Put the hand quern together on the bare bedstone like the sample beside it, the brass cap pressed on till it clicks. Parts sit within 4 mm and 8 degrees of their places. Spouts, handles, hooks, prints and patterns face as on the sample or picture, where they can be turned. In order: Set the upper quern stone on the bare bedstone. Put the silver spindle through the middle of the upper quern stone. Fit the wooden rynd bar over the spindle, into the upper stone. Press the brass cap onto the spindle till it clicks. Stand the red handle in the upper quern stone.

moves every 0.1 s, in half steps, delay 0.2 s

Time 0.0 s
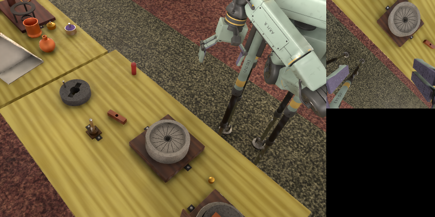C552 R557663431487598487401487503120e618639375

hold
B500498500
B500493500
B500486500
B500479500
B500473500
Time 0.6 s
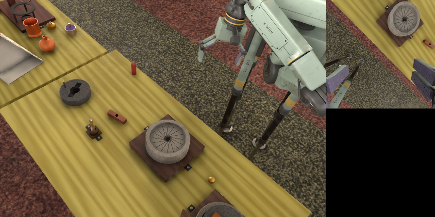C552 R556663432487598487401487503120e617639376

B500468500
B500463500
B500460500
B500457500
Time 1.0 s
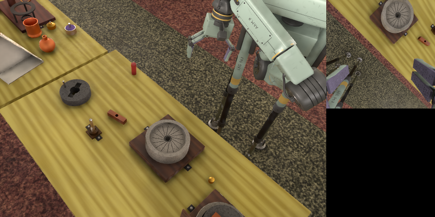C552 R546663437487598487401487503120e608639381

B500457500
B500459500
B500461500
B500462500
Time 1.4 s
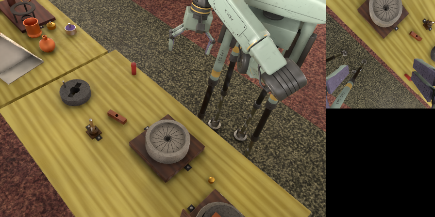C552 R530663446487598487401487503120e592639389

B500467500
B500472500
B500479500
B500485500
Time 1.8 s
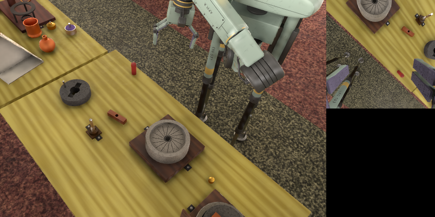C552 R515663453487598487401487503120e576639397

B500493500
hold
hold
R481508501500502500500
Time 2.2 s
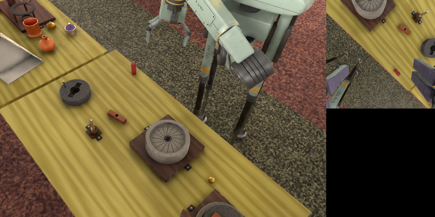C552 R512663455487598487401487503120e573639399

R458518503501508498500
R432530505502516499500
R414536504503522497500e432522500
R401542507503528497500e420528504
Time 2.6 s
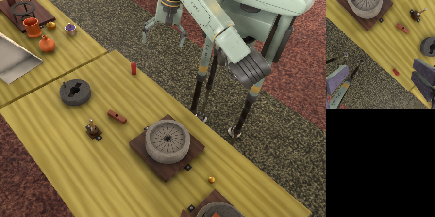C552 R507665455488598488401488506120e570639399

R398542508503530497460e419530507
R399540506502530499460e423532510
R397540506502530499460
R397540506503530497500
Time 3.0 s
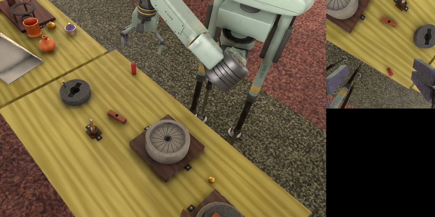C552 R487674457489599493404491525120e555644400

R397540507503532497500
R397538507502532499460
R397538506501530498460
R397540506501530498460
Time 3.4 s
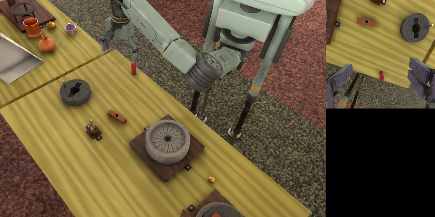C552 R466682458492600497411494546105e539650405

R397542506501530496500
R397544506501532496500
R397544506501532496500
R399546506501530498500
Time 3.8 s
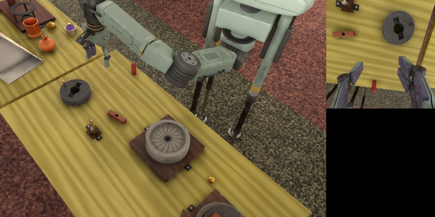C552 R445690459495600500423497563069e524656413

R399548506499530498500
R407552506499528498500
R418554505499526498500
R441550503498520499500
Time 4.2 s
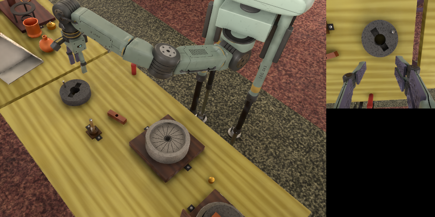C552 R424700460499600501438499578061e509662428

R467538501
R485522500499504502500
hold
hold
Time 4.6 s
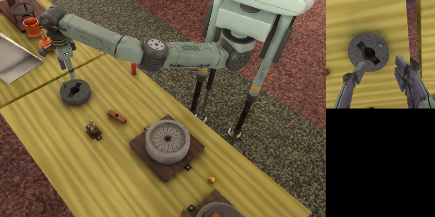C552 R414709461501600500447500585061e500667442

hold
hold
hold
R498500501
hold
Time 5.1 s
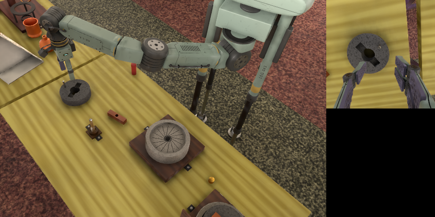C552 R414709461500600500448500585061e500668443

hold
hold
R498514499
R498530501
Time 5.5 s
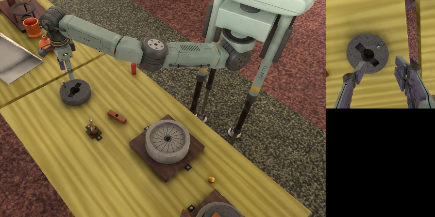C552 R413709461500600500448500585061e500668443

R496546501
R496554501
R498548501
R498536499
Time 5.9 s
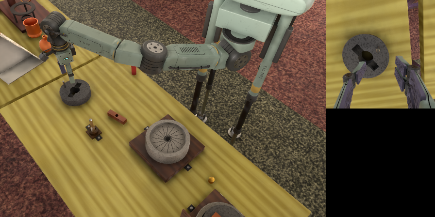C552 R413716461500600500448500585061e500670442

R500516500
hold
R500500500
hold
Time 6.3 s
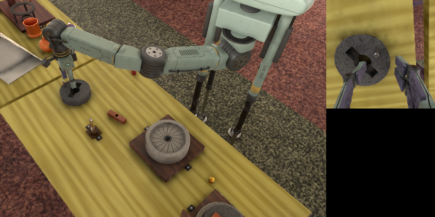C552 R413722461500600500448500585061e500674440

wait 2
R500514500500498500500
R500530500
R500538500
R500534500
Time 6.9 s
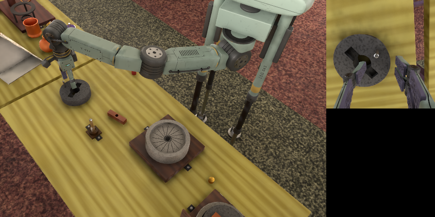C552 R413725461500600500447500585061e500675440

R500520500
hold
hold
R500500500500500500460
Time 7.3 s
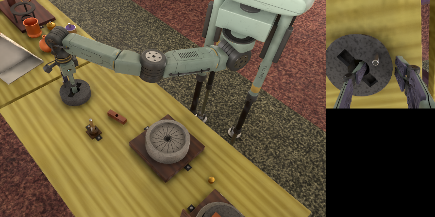C552 R413730461500600500447500585061e500678439

R500500500500500500460
R500500500500500500460
R500500500500500500460
R500500500500500500460
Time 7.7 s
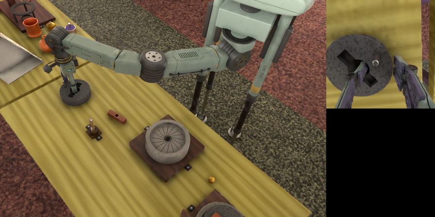C552 R413730461500600500447500585051e500678439

R500500500500500500490
R500500500500500500490
R500500500500500500490
hold
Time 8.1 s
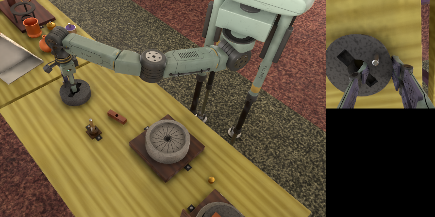C552 R413730461500600500447500585044e500678439

R501494498505500503500
R501490498509500506500
R501490498509500506500
hold
hold
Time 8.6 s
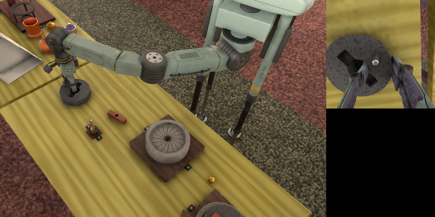C552 R413729461498600502447497585044e501678437

hold
R500478500
R503460497
R519444484500494500500
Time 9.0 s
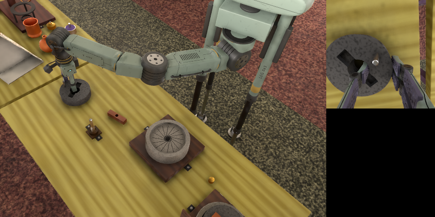C552 R413729461497600503447496585044e501678435

R539438471496488499500
R559434456497482497500e541478439
R573442443497476497500e553482425
R582454435497472497500e565480420
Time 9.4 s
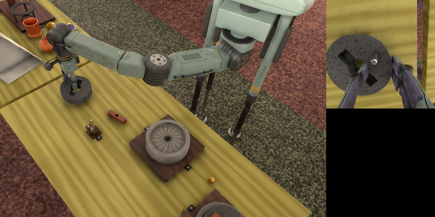C552 R416721458496600505443494582044e505674430

R588462433497472497500e571478422
R588466435497474495500e574478431
R588468435497472495500
R586470434497472495500
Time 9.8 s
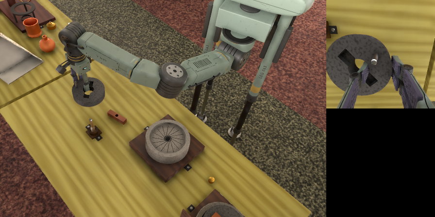C552 R432712445495600503429494571044e518671413

R588472433497472495500
R588474433499472496500
R589476431499472496500
R587478432497472495500e589466468
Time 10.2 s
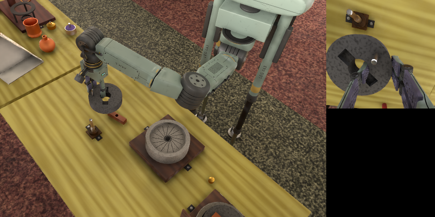C552 R450707432496600502417495555044e535667400

R589480431498472493500e594462473
R588480433500472494500e591472479
R591482431500472494500
R588486433499472496500
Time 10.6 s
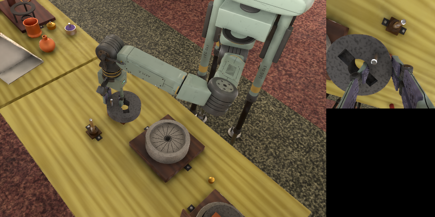C552 R467704418496600501407496537044e554663392

R588488433499472496500
R588490433499472496500
R588494433500472494500
R581500439500476494500
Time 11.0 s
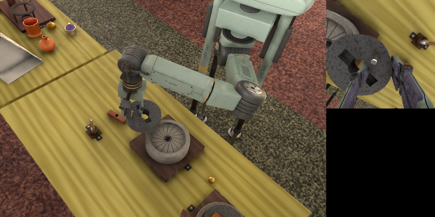C552 R486702404497600501402497518044e574662388

R571508444499478496500
R550516462499486496500
R528518481e519518497
R507510496e501512496
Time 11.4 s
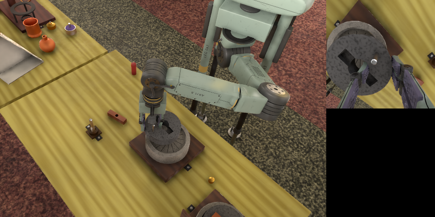C552 R504704390498600501400498498044e594663388

R502500501e496502499
Re494494500
hold
R500494500499498496500
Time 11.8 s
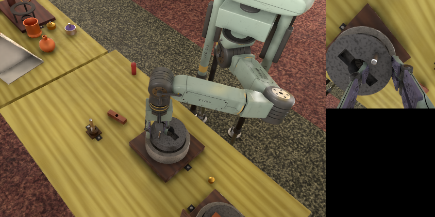C552 R506707388499600501400499498044e595666388

R501500502
R503506503499498498500
R503514503
R502516501
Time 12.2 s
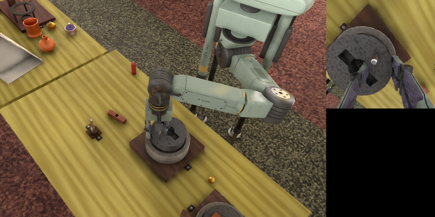C552 R506708389499600500400499497044e595666387

R500514500501500496500
R500510500502500494500
hold
hold
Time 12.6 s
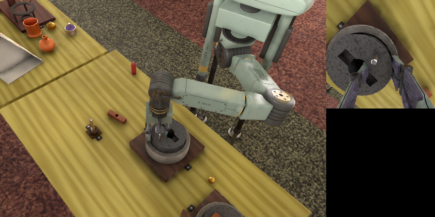C552 R506712389499600500400499496044e596668387

hold
R500492500501500498500
hold
hold
hold
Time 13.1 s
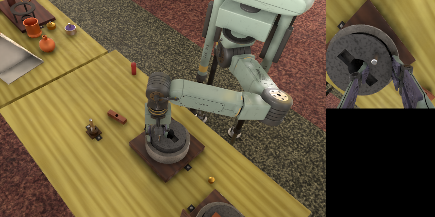C552 R506713389502600500400502497044e594667387

R502500501500500500511
hold
hold
hold
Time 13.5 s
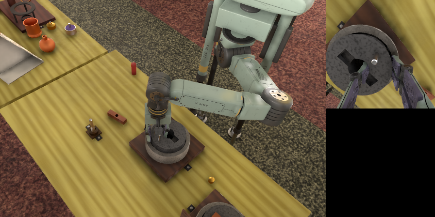C552 R506713389501600500400501497046e594667387

hold
hold
hold
hold
R500500500499500502500
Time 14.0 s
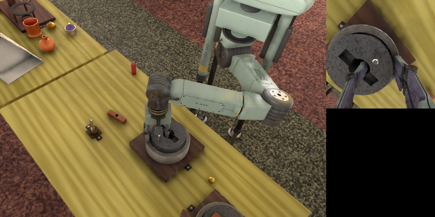C552 R506713389502600500400502497055e594667387

hold
hold
R500484500
R500464500
R498446501498500501500
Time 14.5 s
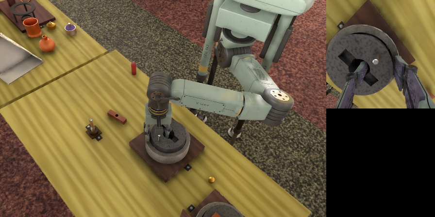C552 R506713389501600500400501497055e595667387

R491442504496502501500
R472442511485508500500
R451446520475514500473
R433460527469516500500
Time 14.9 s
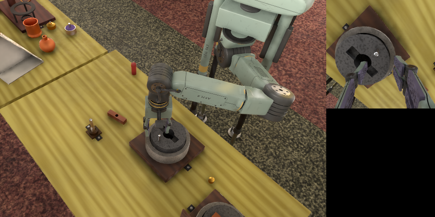C552 R506704389500600499400500497055e594662388

R422474529468516502500
R417486532468516504500e423468517
R415492531467516506500e425474517
R415498531467518506500e426476520
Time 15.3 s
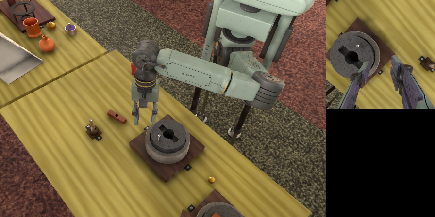C552 R493695394499598479400501507039e581652391

R417500532467518508500e423494517
R415506531467518508500e420514512
R416512529469516508500e423512517
R416516527468516510500e430502523
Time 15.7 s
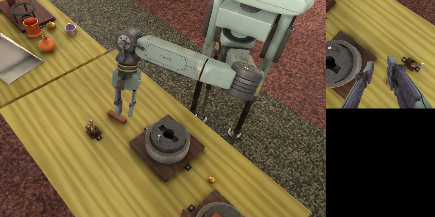C552 R475694400492590457402500519028e565648395

R418518528468518512500e430514521
R421526524470518511500e434532513
R429532518474516512500e443534512
R447534506481510509500
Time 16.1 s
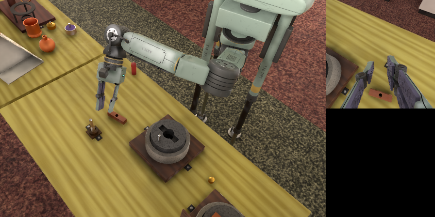C552 R458697406480577440405500531028e549650399

R469530500488506505500
R486520496495504503500
R496508499
hold
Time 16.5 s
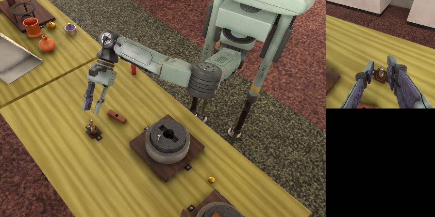C552 R446703409471567431408500538028e540656401

hold
R500514494
R497526489
R495534486
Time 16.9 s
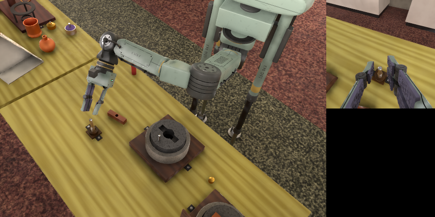C552 R446704408470566431408499539028e540656401

R495530488
R496530491
R496524493
R497516495
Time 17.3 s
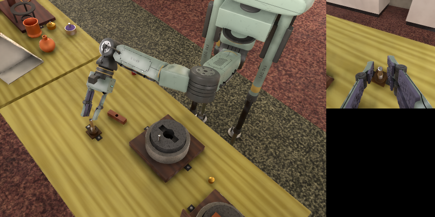C552 R445710406470566431408499539028e539659400

hold
hold
R502498501500500500472
hold
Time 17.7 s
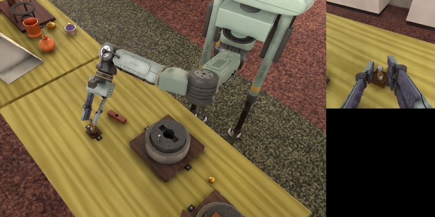C552 R445713405470566431408499539028e539661400

R500500500
hold
hold
hold
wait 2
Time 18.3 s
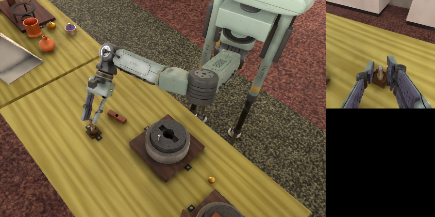C552 R445713405470566431408499539024e539661400

hold
hold
hold
hold
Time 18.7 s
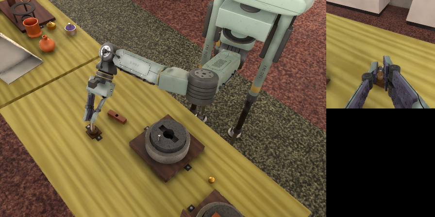C552 R445713405470566431408499539010e539661400

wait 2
R500482500
R501462498
R507444498
R518438496500498500500
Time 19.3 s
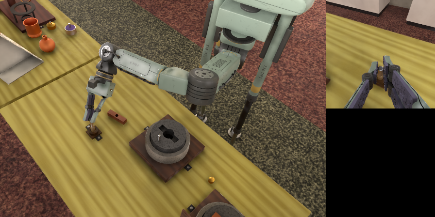C552 R445711405470566431408499539010e539659400

R541436492500494500500
R568438487499490502500
R588446482500488500500
R597454478500488500500
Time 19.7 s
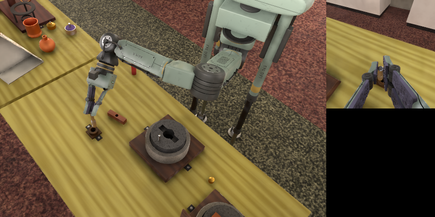C552 R449700404471566431407499538010e544654400

R601462477499488498500
R603468478499488498500
R603472478501488498500
R606476477500488500500
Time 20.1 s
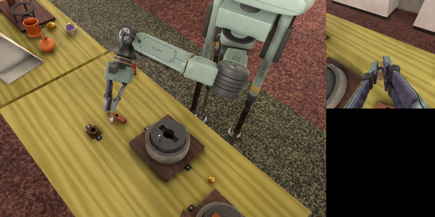C552 R468690400476566429405499531010e560648396

R608480477500488500500
R610484478501488498500
R610490478501486498500
R606498477501488498500
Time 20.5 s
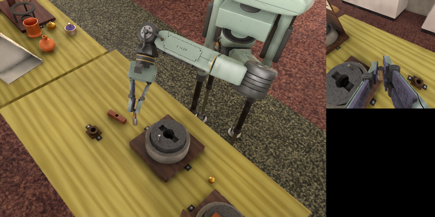C552 R489685396482566427403499524010e579646395

R591510479498490499500
R575522483500492500500
R544536491501494498500
R519546497
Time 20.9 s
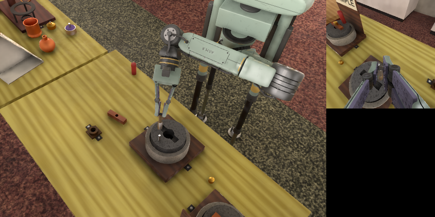C552 R511684391487566426401499516010e598648395

R504548501e495520488
R500540500
R500524500
hold
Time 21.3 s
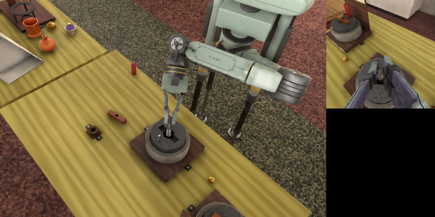C552 R516693390490566426401500514010e603652394

hold
hold
R498508499499500502500
R498516499
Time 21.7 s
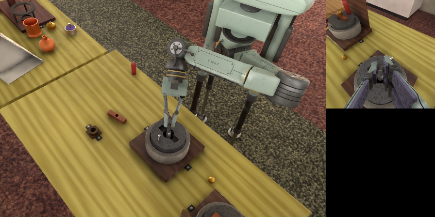C552 R516696390490566426401500514010e602653393

R500520500
R499522502
R499524502
R500528500
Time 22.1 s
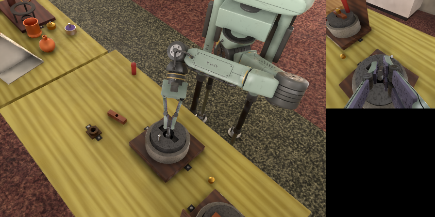C552 R516699390489566426401499514010e602654393

R500526500
R500518500
hold
hold
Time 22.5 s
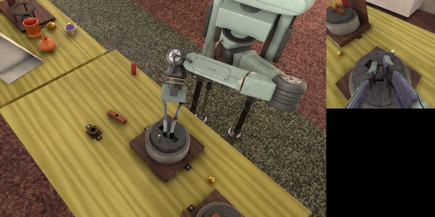C552 R516705390489566426401499514010e601656392

hold
R500500500502500501512
hold
R502500501500500500500
hold
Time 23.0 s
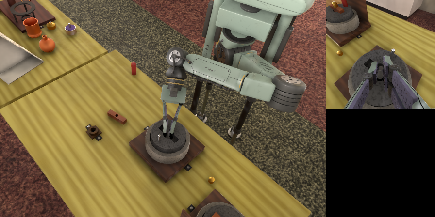C552 R516705390489566426401499514011e601657392

hold
hold
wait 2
R500484508
R499470518
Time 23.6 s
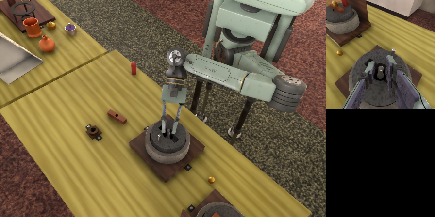C552 R516705390489566426401499514022e602657392

R485466531504504501500
R464476540508510500540
R439490550513516497540
R419506557516520496540
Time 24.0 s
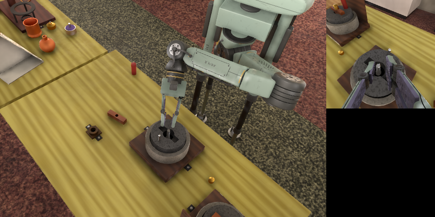C552 R515700395488568427401499516022e600655392

R410520559518522494540
R408526556518522494540
R409532552518522494540
R410536550518522494540
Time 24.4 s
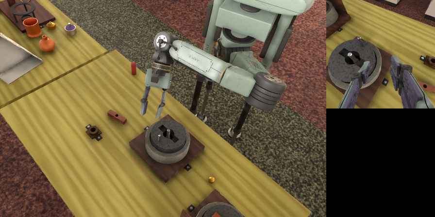C552 R498702406481576438404500529047e585654391

R408542550517522492540e413534499
R411546547517522492532
R416554542516522494500
R429556535514520493500
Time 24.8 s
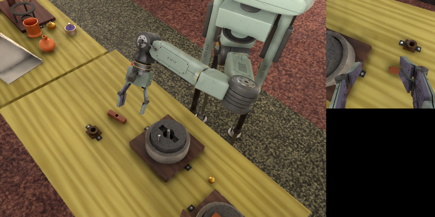C552 R479709417477584450410500543082e567658390

R451550522510516494500
R470540511507510498500
R489522501
hold
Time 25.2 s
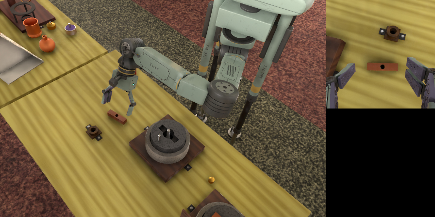C552 R466720423476589461416501554101e553665392

R500500500
R500500500
R500502500
R499516498
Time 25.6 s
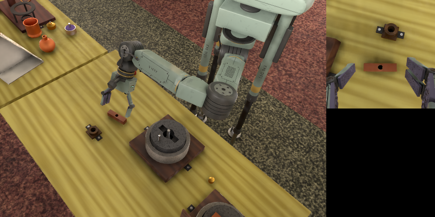C552 R465722423475589462416500555101e553667391

R499532496
R499538496
R499532498
R499518498
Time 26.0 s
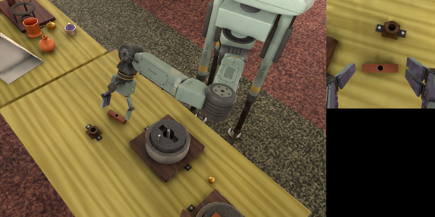C552 R465727422475589462416500555101e552670391

hold
hold
R500500500500500500460
R500500500500500500460
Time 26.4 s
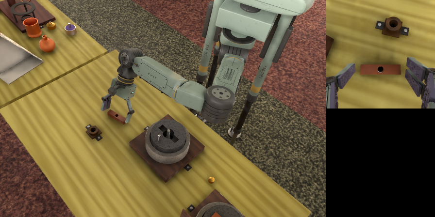C552 R465729422475589462416500555101e552671391

R500500500500500500460
R500500500500500500460
R500500500500500500460
R500500500500500500490
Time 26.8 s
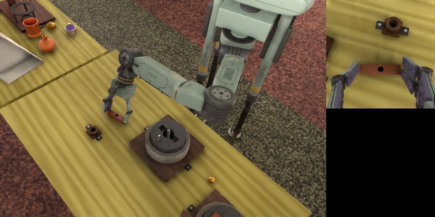C552 R465729422475589462416500555084e552671390

R500500500500500500490
R500500500500500500490
hold
hold
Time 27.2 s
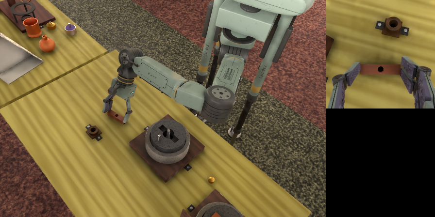C552 R465729422475589462416500555083e552671390

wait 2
R502480499
R507456496500502500500
R525434484500504500500
R546422469500508500500
R566424456500510500500
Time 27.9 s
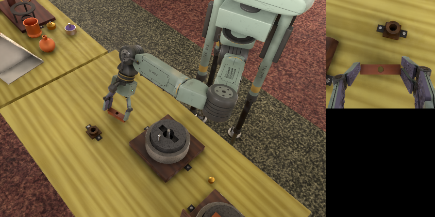C552 R466724421474589462417500555083e554669391

R576432450500512500500
R579440447500512500500
R583444444501510498500e609504494
R585450444501510498500e608516498
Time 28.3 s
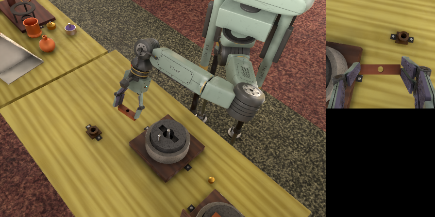C552 R480708412471589464421499562083e571664388

R588454443499510498500
R590460441498510499500
R588468441500510500500
R583480444501510498500
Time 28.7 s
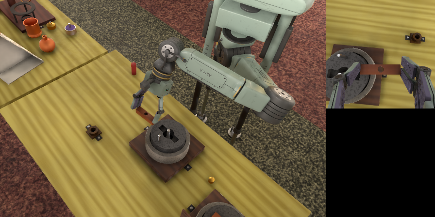C552 R498698401469589466426500568083e595666387

R573494451501508498500
R551510466
R527522483500502500500
R508518494
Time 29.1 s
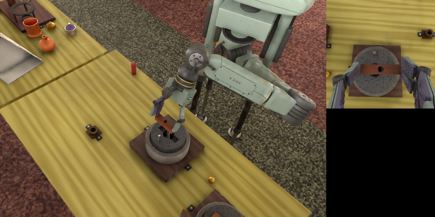C552 R514695390467589469431500572083e615672391

hold
R500500500
hold
R500502500
R500508500
R500516500
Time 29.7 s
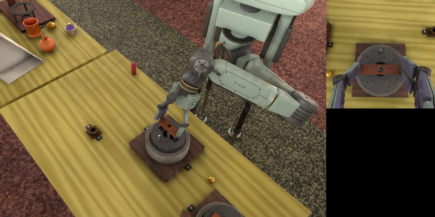C552 R516697389467589469431500573083e619676393

R500520500
R500522500
R500520500
R500520500
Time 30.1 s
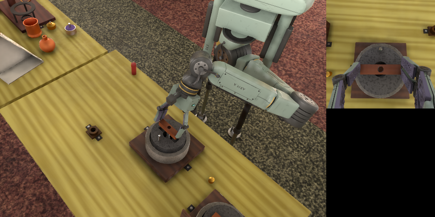C552 R516700389467589469431500573083e620677393

hold
R502504501
hold
R500500500
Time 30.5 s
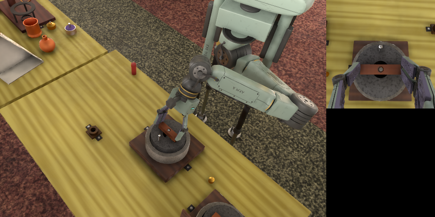C552 R516704389467589469431500573083e621679393

hold
hold
R500502500
R500506500500502500500e494510498
R500510500
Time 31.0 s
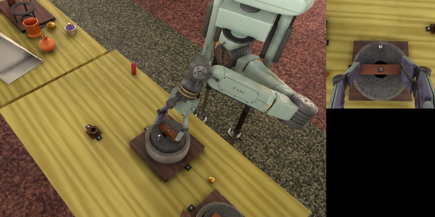C552 R516704389467589469431500573083e621679393

R500510500
R500510500
R500510500
R500508500
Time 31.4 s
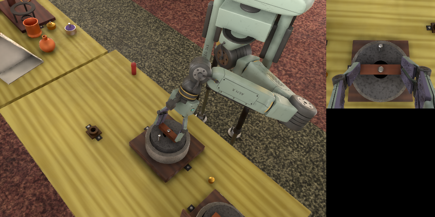C552 R516706389466589469432500573083e621681393

hold
hold
R500502500501500498512
hold
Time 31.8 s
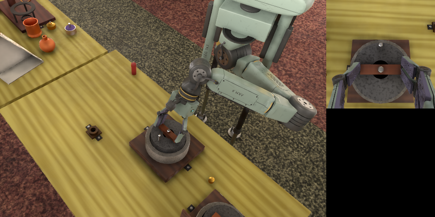C552 R516707389466589469432500573083e621682393

R500502500500500500500
hold
hold
hold
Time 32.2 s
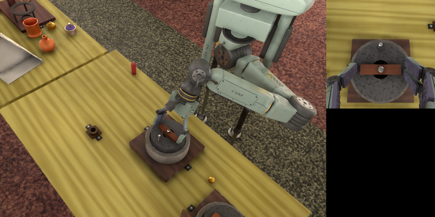C552 R516707389467589469432500573095e621682393

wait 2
R500482500
R502464499
R517456490497496503500
R535460478494494507460
R559476464492492508460
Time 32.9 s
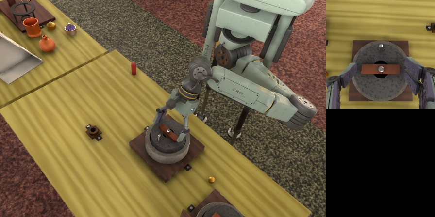C552 R516704389467589469432500573095e621680393

R577492452489490510460
R583508446487488511460
R583520444487486511460
R581532445487486511462
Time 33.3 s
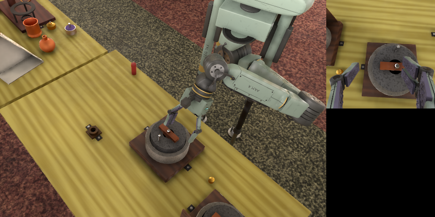C552 R530698380463584461427500568080e637686402

R579540445487488511500
R574546447487488509500e552586570
R570554446487486509500
R556562453487488509500
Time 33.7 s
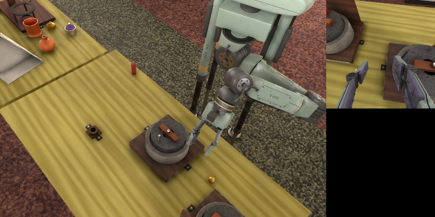C552 R544704370461578451422500563048e648697412

R544566460488490507500
R524556473490492506500
R509542484
R502522494
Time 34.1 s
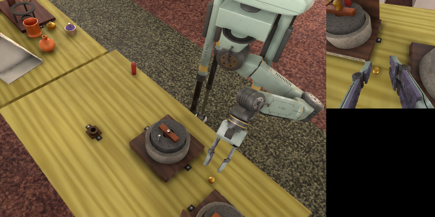C552 R556716361460571441417500556037e655715427

R501508498500498500500
hold
hold
R498512499
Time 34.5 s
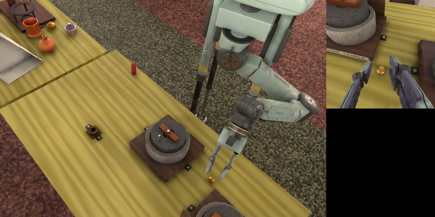C552 R558722358461569439416500554037e655720431

R497524497
R497530495
R497528495
R497526497
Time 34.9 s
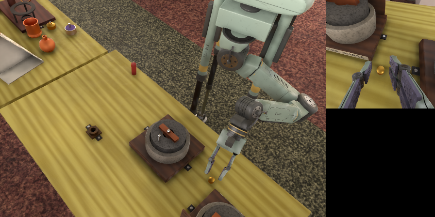C552 R557724358461569439416500554037e654722431

R497522495
R499514498
hold
hold
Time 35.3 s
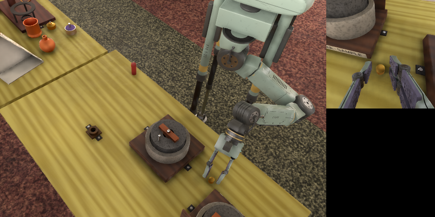C552 R557730357461569439416500554037e654725432

R500500500500500500462
hold
hold
hold
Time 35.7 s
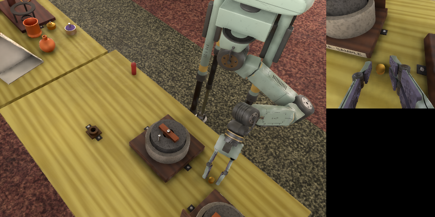C552 R557730357461569439416500554035e654726433

hold
hold
hold
hold
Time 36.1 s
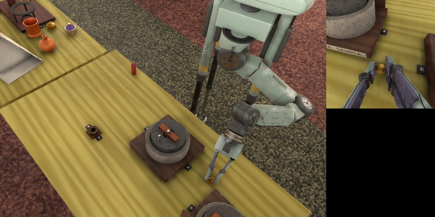C552 R557730357461569439416500554019e654726433

hold
hold
R498478501500502500500
R492454506500506500500
R473432522500516500500
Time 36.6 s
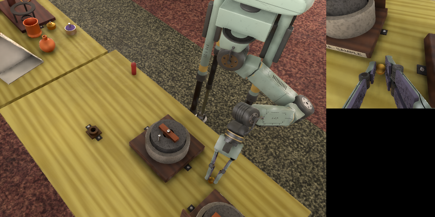C552 R557730357461569439416500554019e654726433

R455424538500526500500
R438422552500532500500
R429426557500534500500
R423432562500536500500
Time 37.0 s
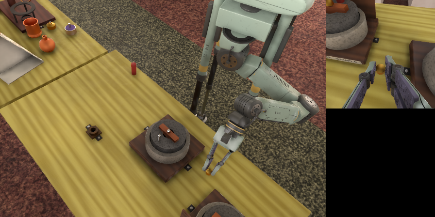C552 R552718361455569443422500562019e653718426

R421436564500536500500
R418440567499536502500
R417448569499536502500
R423464564499532502500
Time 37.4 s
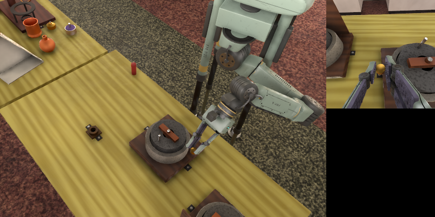C552 R537704374443569456439500579019e648707415

R434480555500528500500
R455502538502518501500
R476518519502510501500
R492518508499504502500
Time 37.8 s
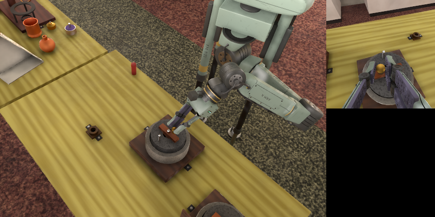C552 R521696387434569470459501591019e639699404

hold
hold
hold
R501508498502500501500
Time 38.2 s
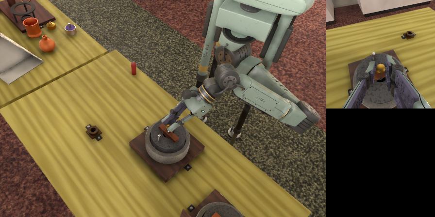C552 R517698390433569473463500593019e637701403

R502516499
R502520499
R502518499
R500518500
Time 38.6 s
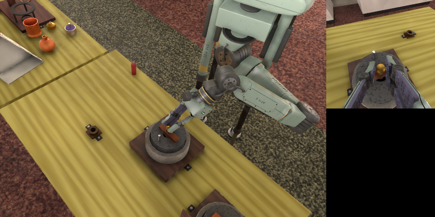C552 R518700390432569473463499593019e638702404

R500516500
R500518500
R498522499
hold
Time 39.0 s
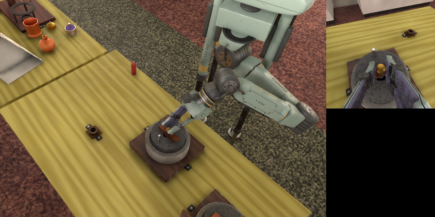C552 R518703390432568473463500593019e638705405

R499520498
hold
hold
R499508498501500498500
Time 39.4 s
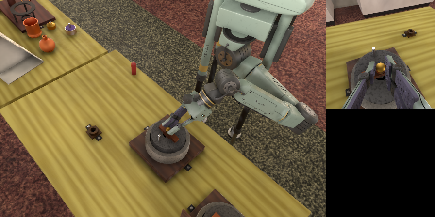C552 R518703390431567473463500593019e639706406

R501502498500500500512
hold
hold
hold
R500498500
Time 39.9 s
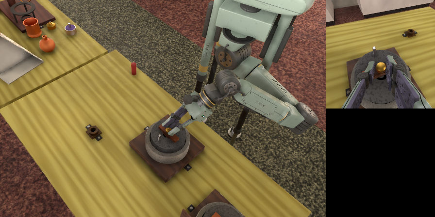C552 R518704389431567473463499593025e639707406

hold
hold
hold
hold
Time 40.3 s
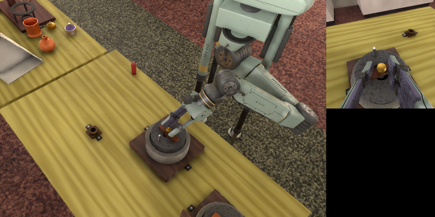C552 R518703389431567473463500593031e639707406

hold
hold
R507484504
R516466510500502500500
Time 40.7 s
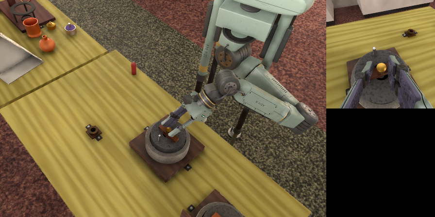C552 R518703389431567473463500593031e639707406

R512458532500508500500
R500460556500518500500
R482470582501528498500
R472480598501534498510
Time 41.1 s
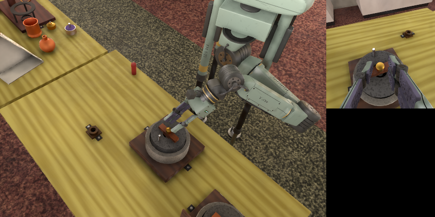C552 R520698392431567474464500593031e640704406

R463490608500540500500
R459496607500542500500
R457500605500540500500
R457504605502540501500
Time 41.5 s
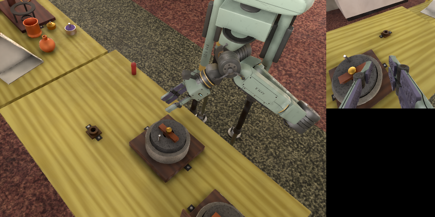C552 R514693414427568493490500600041e632699399

R456506604502540499500
R454508602502540499500
R452512603500542500500
R453516605500540500500e400498463
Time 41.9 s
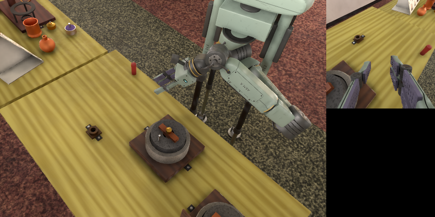C552 R507694432428568511515500599041e622697393

R458520603500538500500
R458524603500538500500
R455528598500540500500
R454532595500540500500
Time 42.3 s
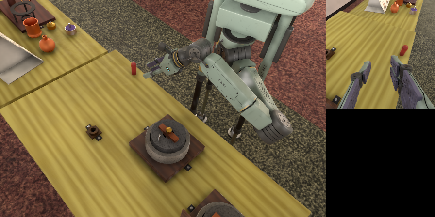C552 R497697454434569530542500591041e602694386

R456538588502538501500
R459546582502534501500
R468544558499524502500
R481536534499512502500
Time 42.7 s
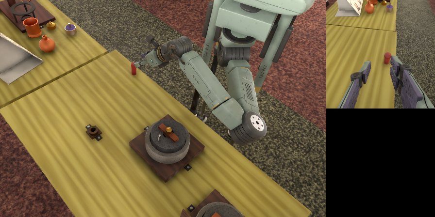C552 R488703474446569547565500576041e579694384

R490520514500504500500
hold
hold
R501500498
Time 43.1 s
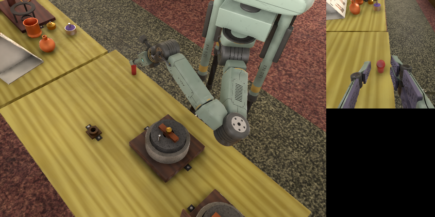C552 R483711483452569553574500567041e569697385

hold
hold
R496516507
R490534514
R487542517
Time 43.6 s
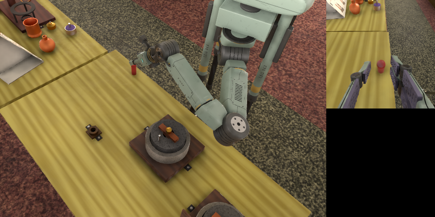C552 R483711483451569553574500568041e569697385

R488540515
R488538513499500502500
R489536511
R489534511
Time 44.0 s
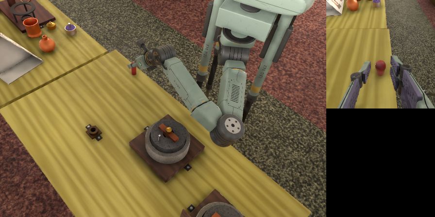C552 R480719486452569553574500567041e566701386

R489530510
R494520507
hold
hold
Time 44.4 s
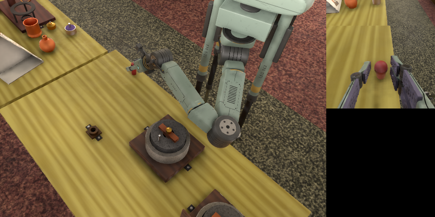C552 R478726488451569553574500567041e564704387

R500498500500500500460
R500500500500500500460
R500500500500500500460
hold
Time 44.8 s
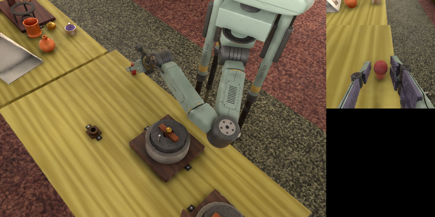C552 R478726488451569553574500567038e563705387

hold
hold
hold
hold
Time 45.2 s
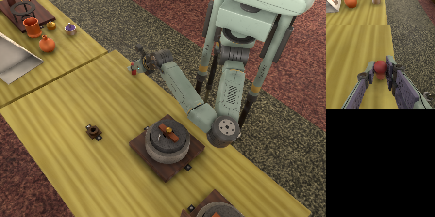C552 R478726488451569553574500567022e563705387

hold
hold
R501478498500498500500
R503456490500496500500
R509438467500484500500
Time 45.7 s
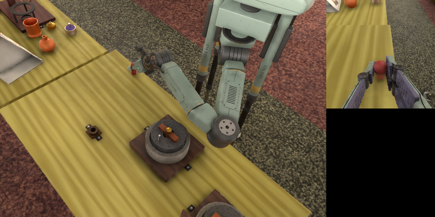C552 R478726488451569553574500567022e563704387

R513434443500474500500
R518436424500464500500e564472486
R522444417500462500500e576476487
R522452411500460500500
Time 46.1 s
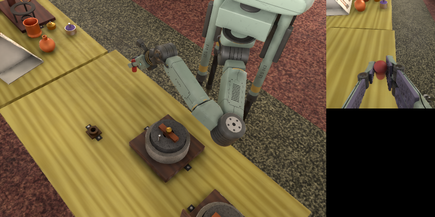C552 R480715482446569548567500575022e568698385

R522456409500460500500
R523460407500460500500
R525464407500460500500
R525466405501458498500
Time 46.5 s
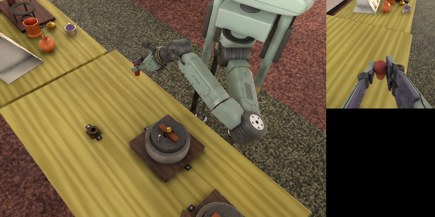C552 R484705464435569531543500590022e584693384

R525466405501460498500
R525468405500460500500
R526470403500460500500
R526472401500460500500
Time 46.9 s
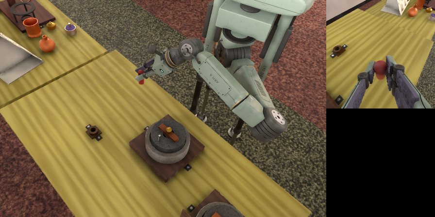C552 R490697445429569512516499599022e599688385

R524474403498460499500
R526476403498460499500
R526478403500460500500
R528482402500460500500
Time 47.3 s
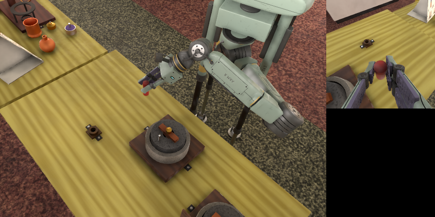C552 R495691425428569491487499599022e611684389

R529482400498458499500
R528486402498460499500
R526490401500460500500
R528500404500464500500
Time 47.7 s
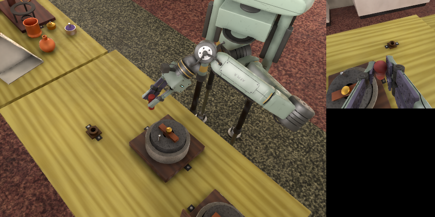C552 R501687404433569471460500592022e619680392

R525510414500468500500e513504506
R518522441498478499500
R508528469498488499500
R503522490
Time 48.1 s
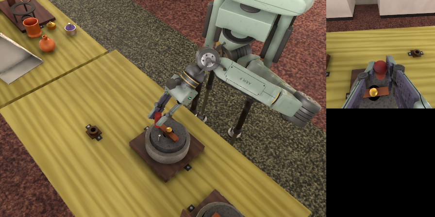C552 R507687385443569456438499578022e623678394

hold
hold
hold
R499508502
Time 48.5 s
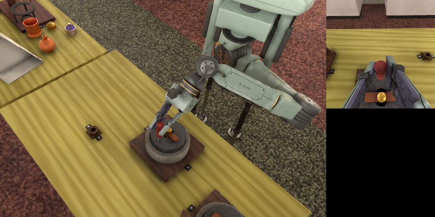C552 R508691381446569452434500575022e624681394

R499518504
R499526502
R502528501
R502532501
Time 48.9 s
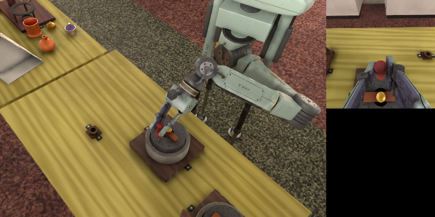C552 R508693381446569452434500575022e624681394

R500532500
R500528500
R499522502
R499512502
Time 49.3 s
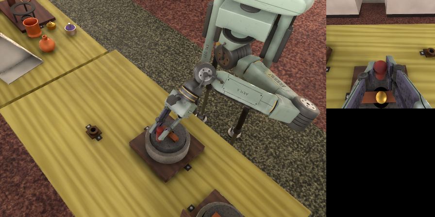C552 R508699381446569452434500575022e625685395

hold
hold
R500500500501500498513
hold
hold
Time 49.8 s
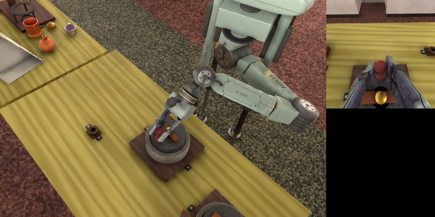C552 R508702381446569452434500575022e626687395

hold
hold
hold
hold
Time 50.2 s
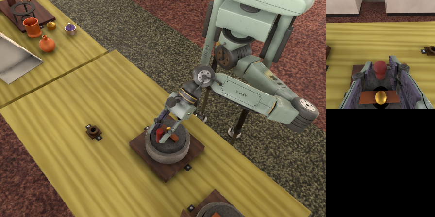C552 R508702381446569452434500575035e626686395

hold
R512484509
R523464521500500500529
R537442533
R545430541
R550422545
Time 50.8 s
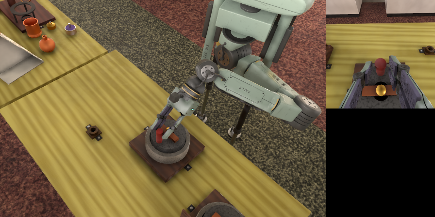C552 R512695385446569452434500575040e628683396

R549426542
R539442533
R529458524
R515478512
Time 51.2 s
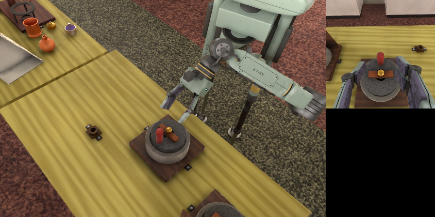C552 R521682393446569452434500575064e633677400

hold
hold
R498500499
hold
hold
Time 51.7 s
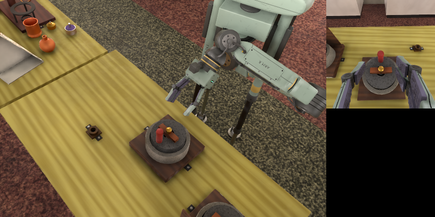C552 R523678395446569452434500575064e635675402

hold
hold
hold
hold
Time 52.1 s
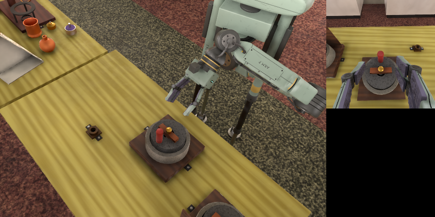C552 R523678395446569452434500575064e634674402

hold
hold
hold
hold
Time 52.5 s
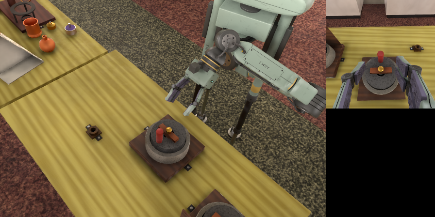C552 R523678395446569452434500575064e634674402

done
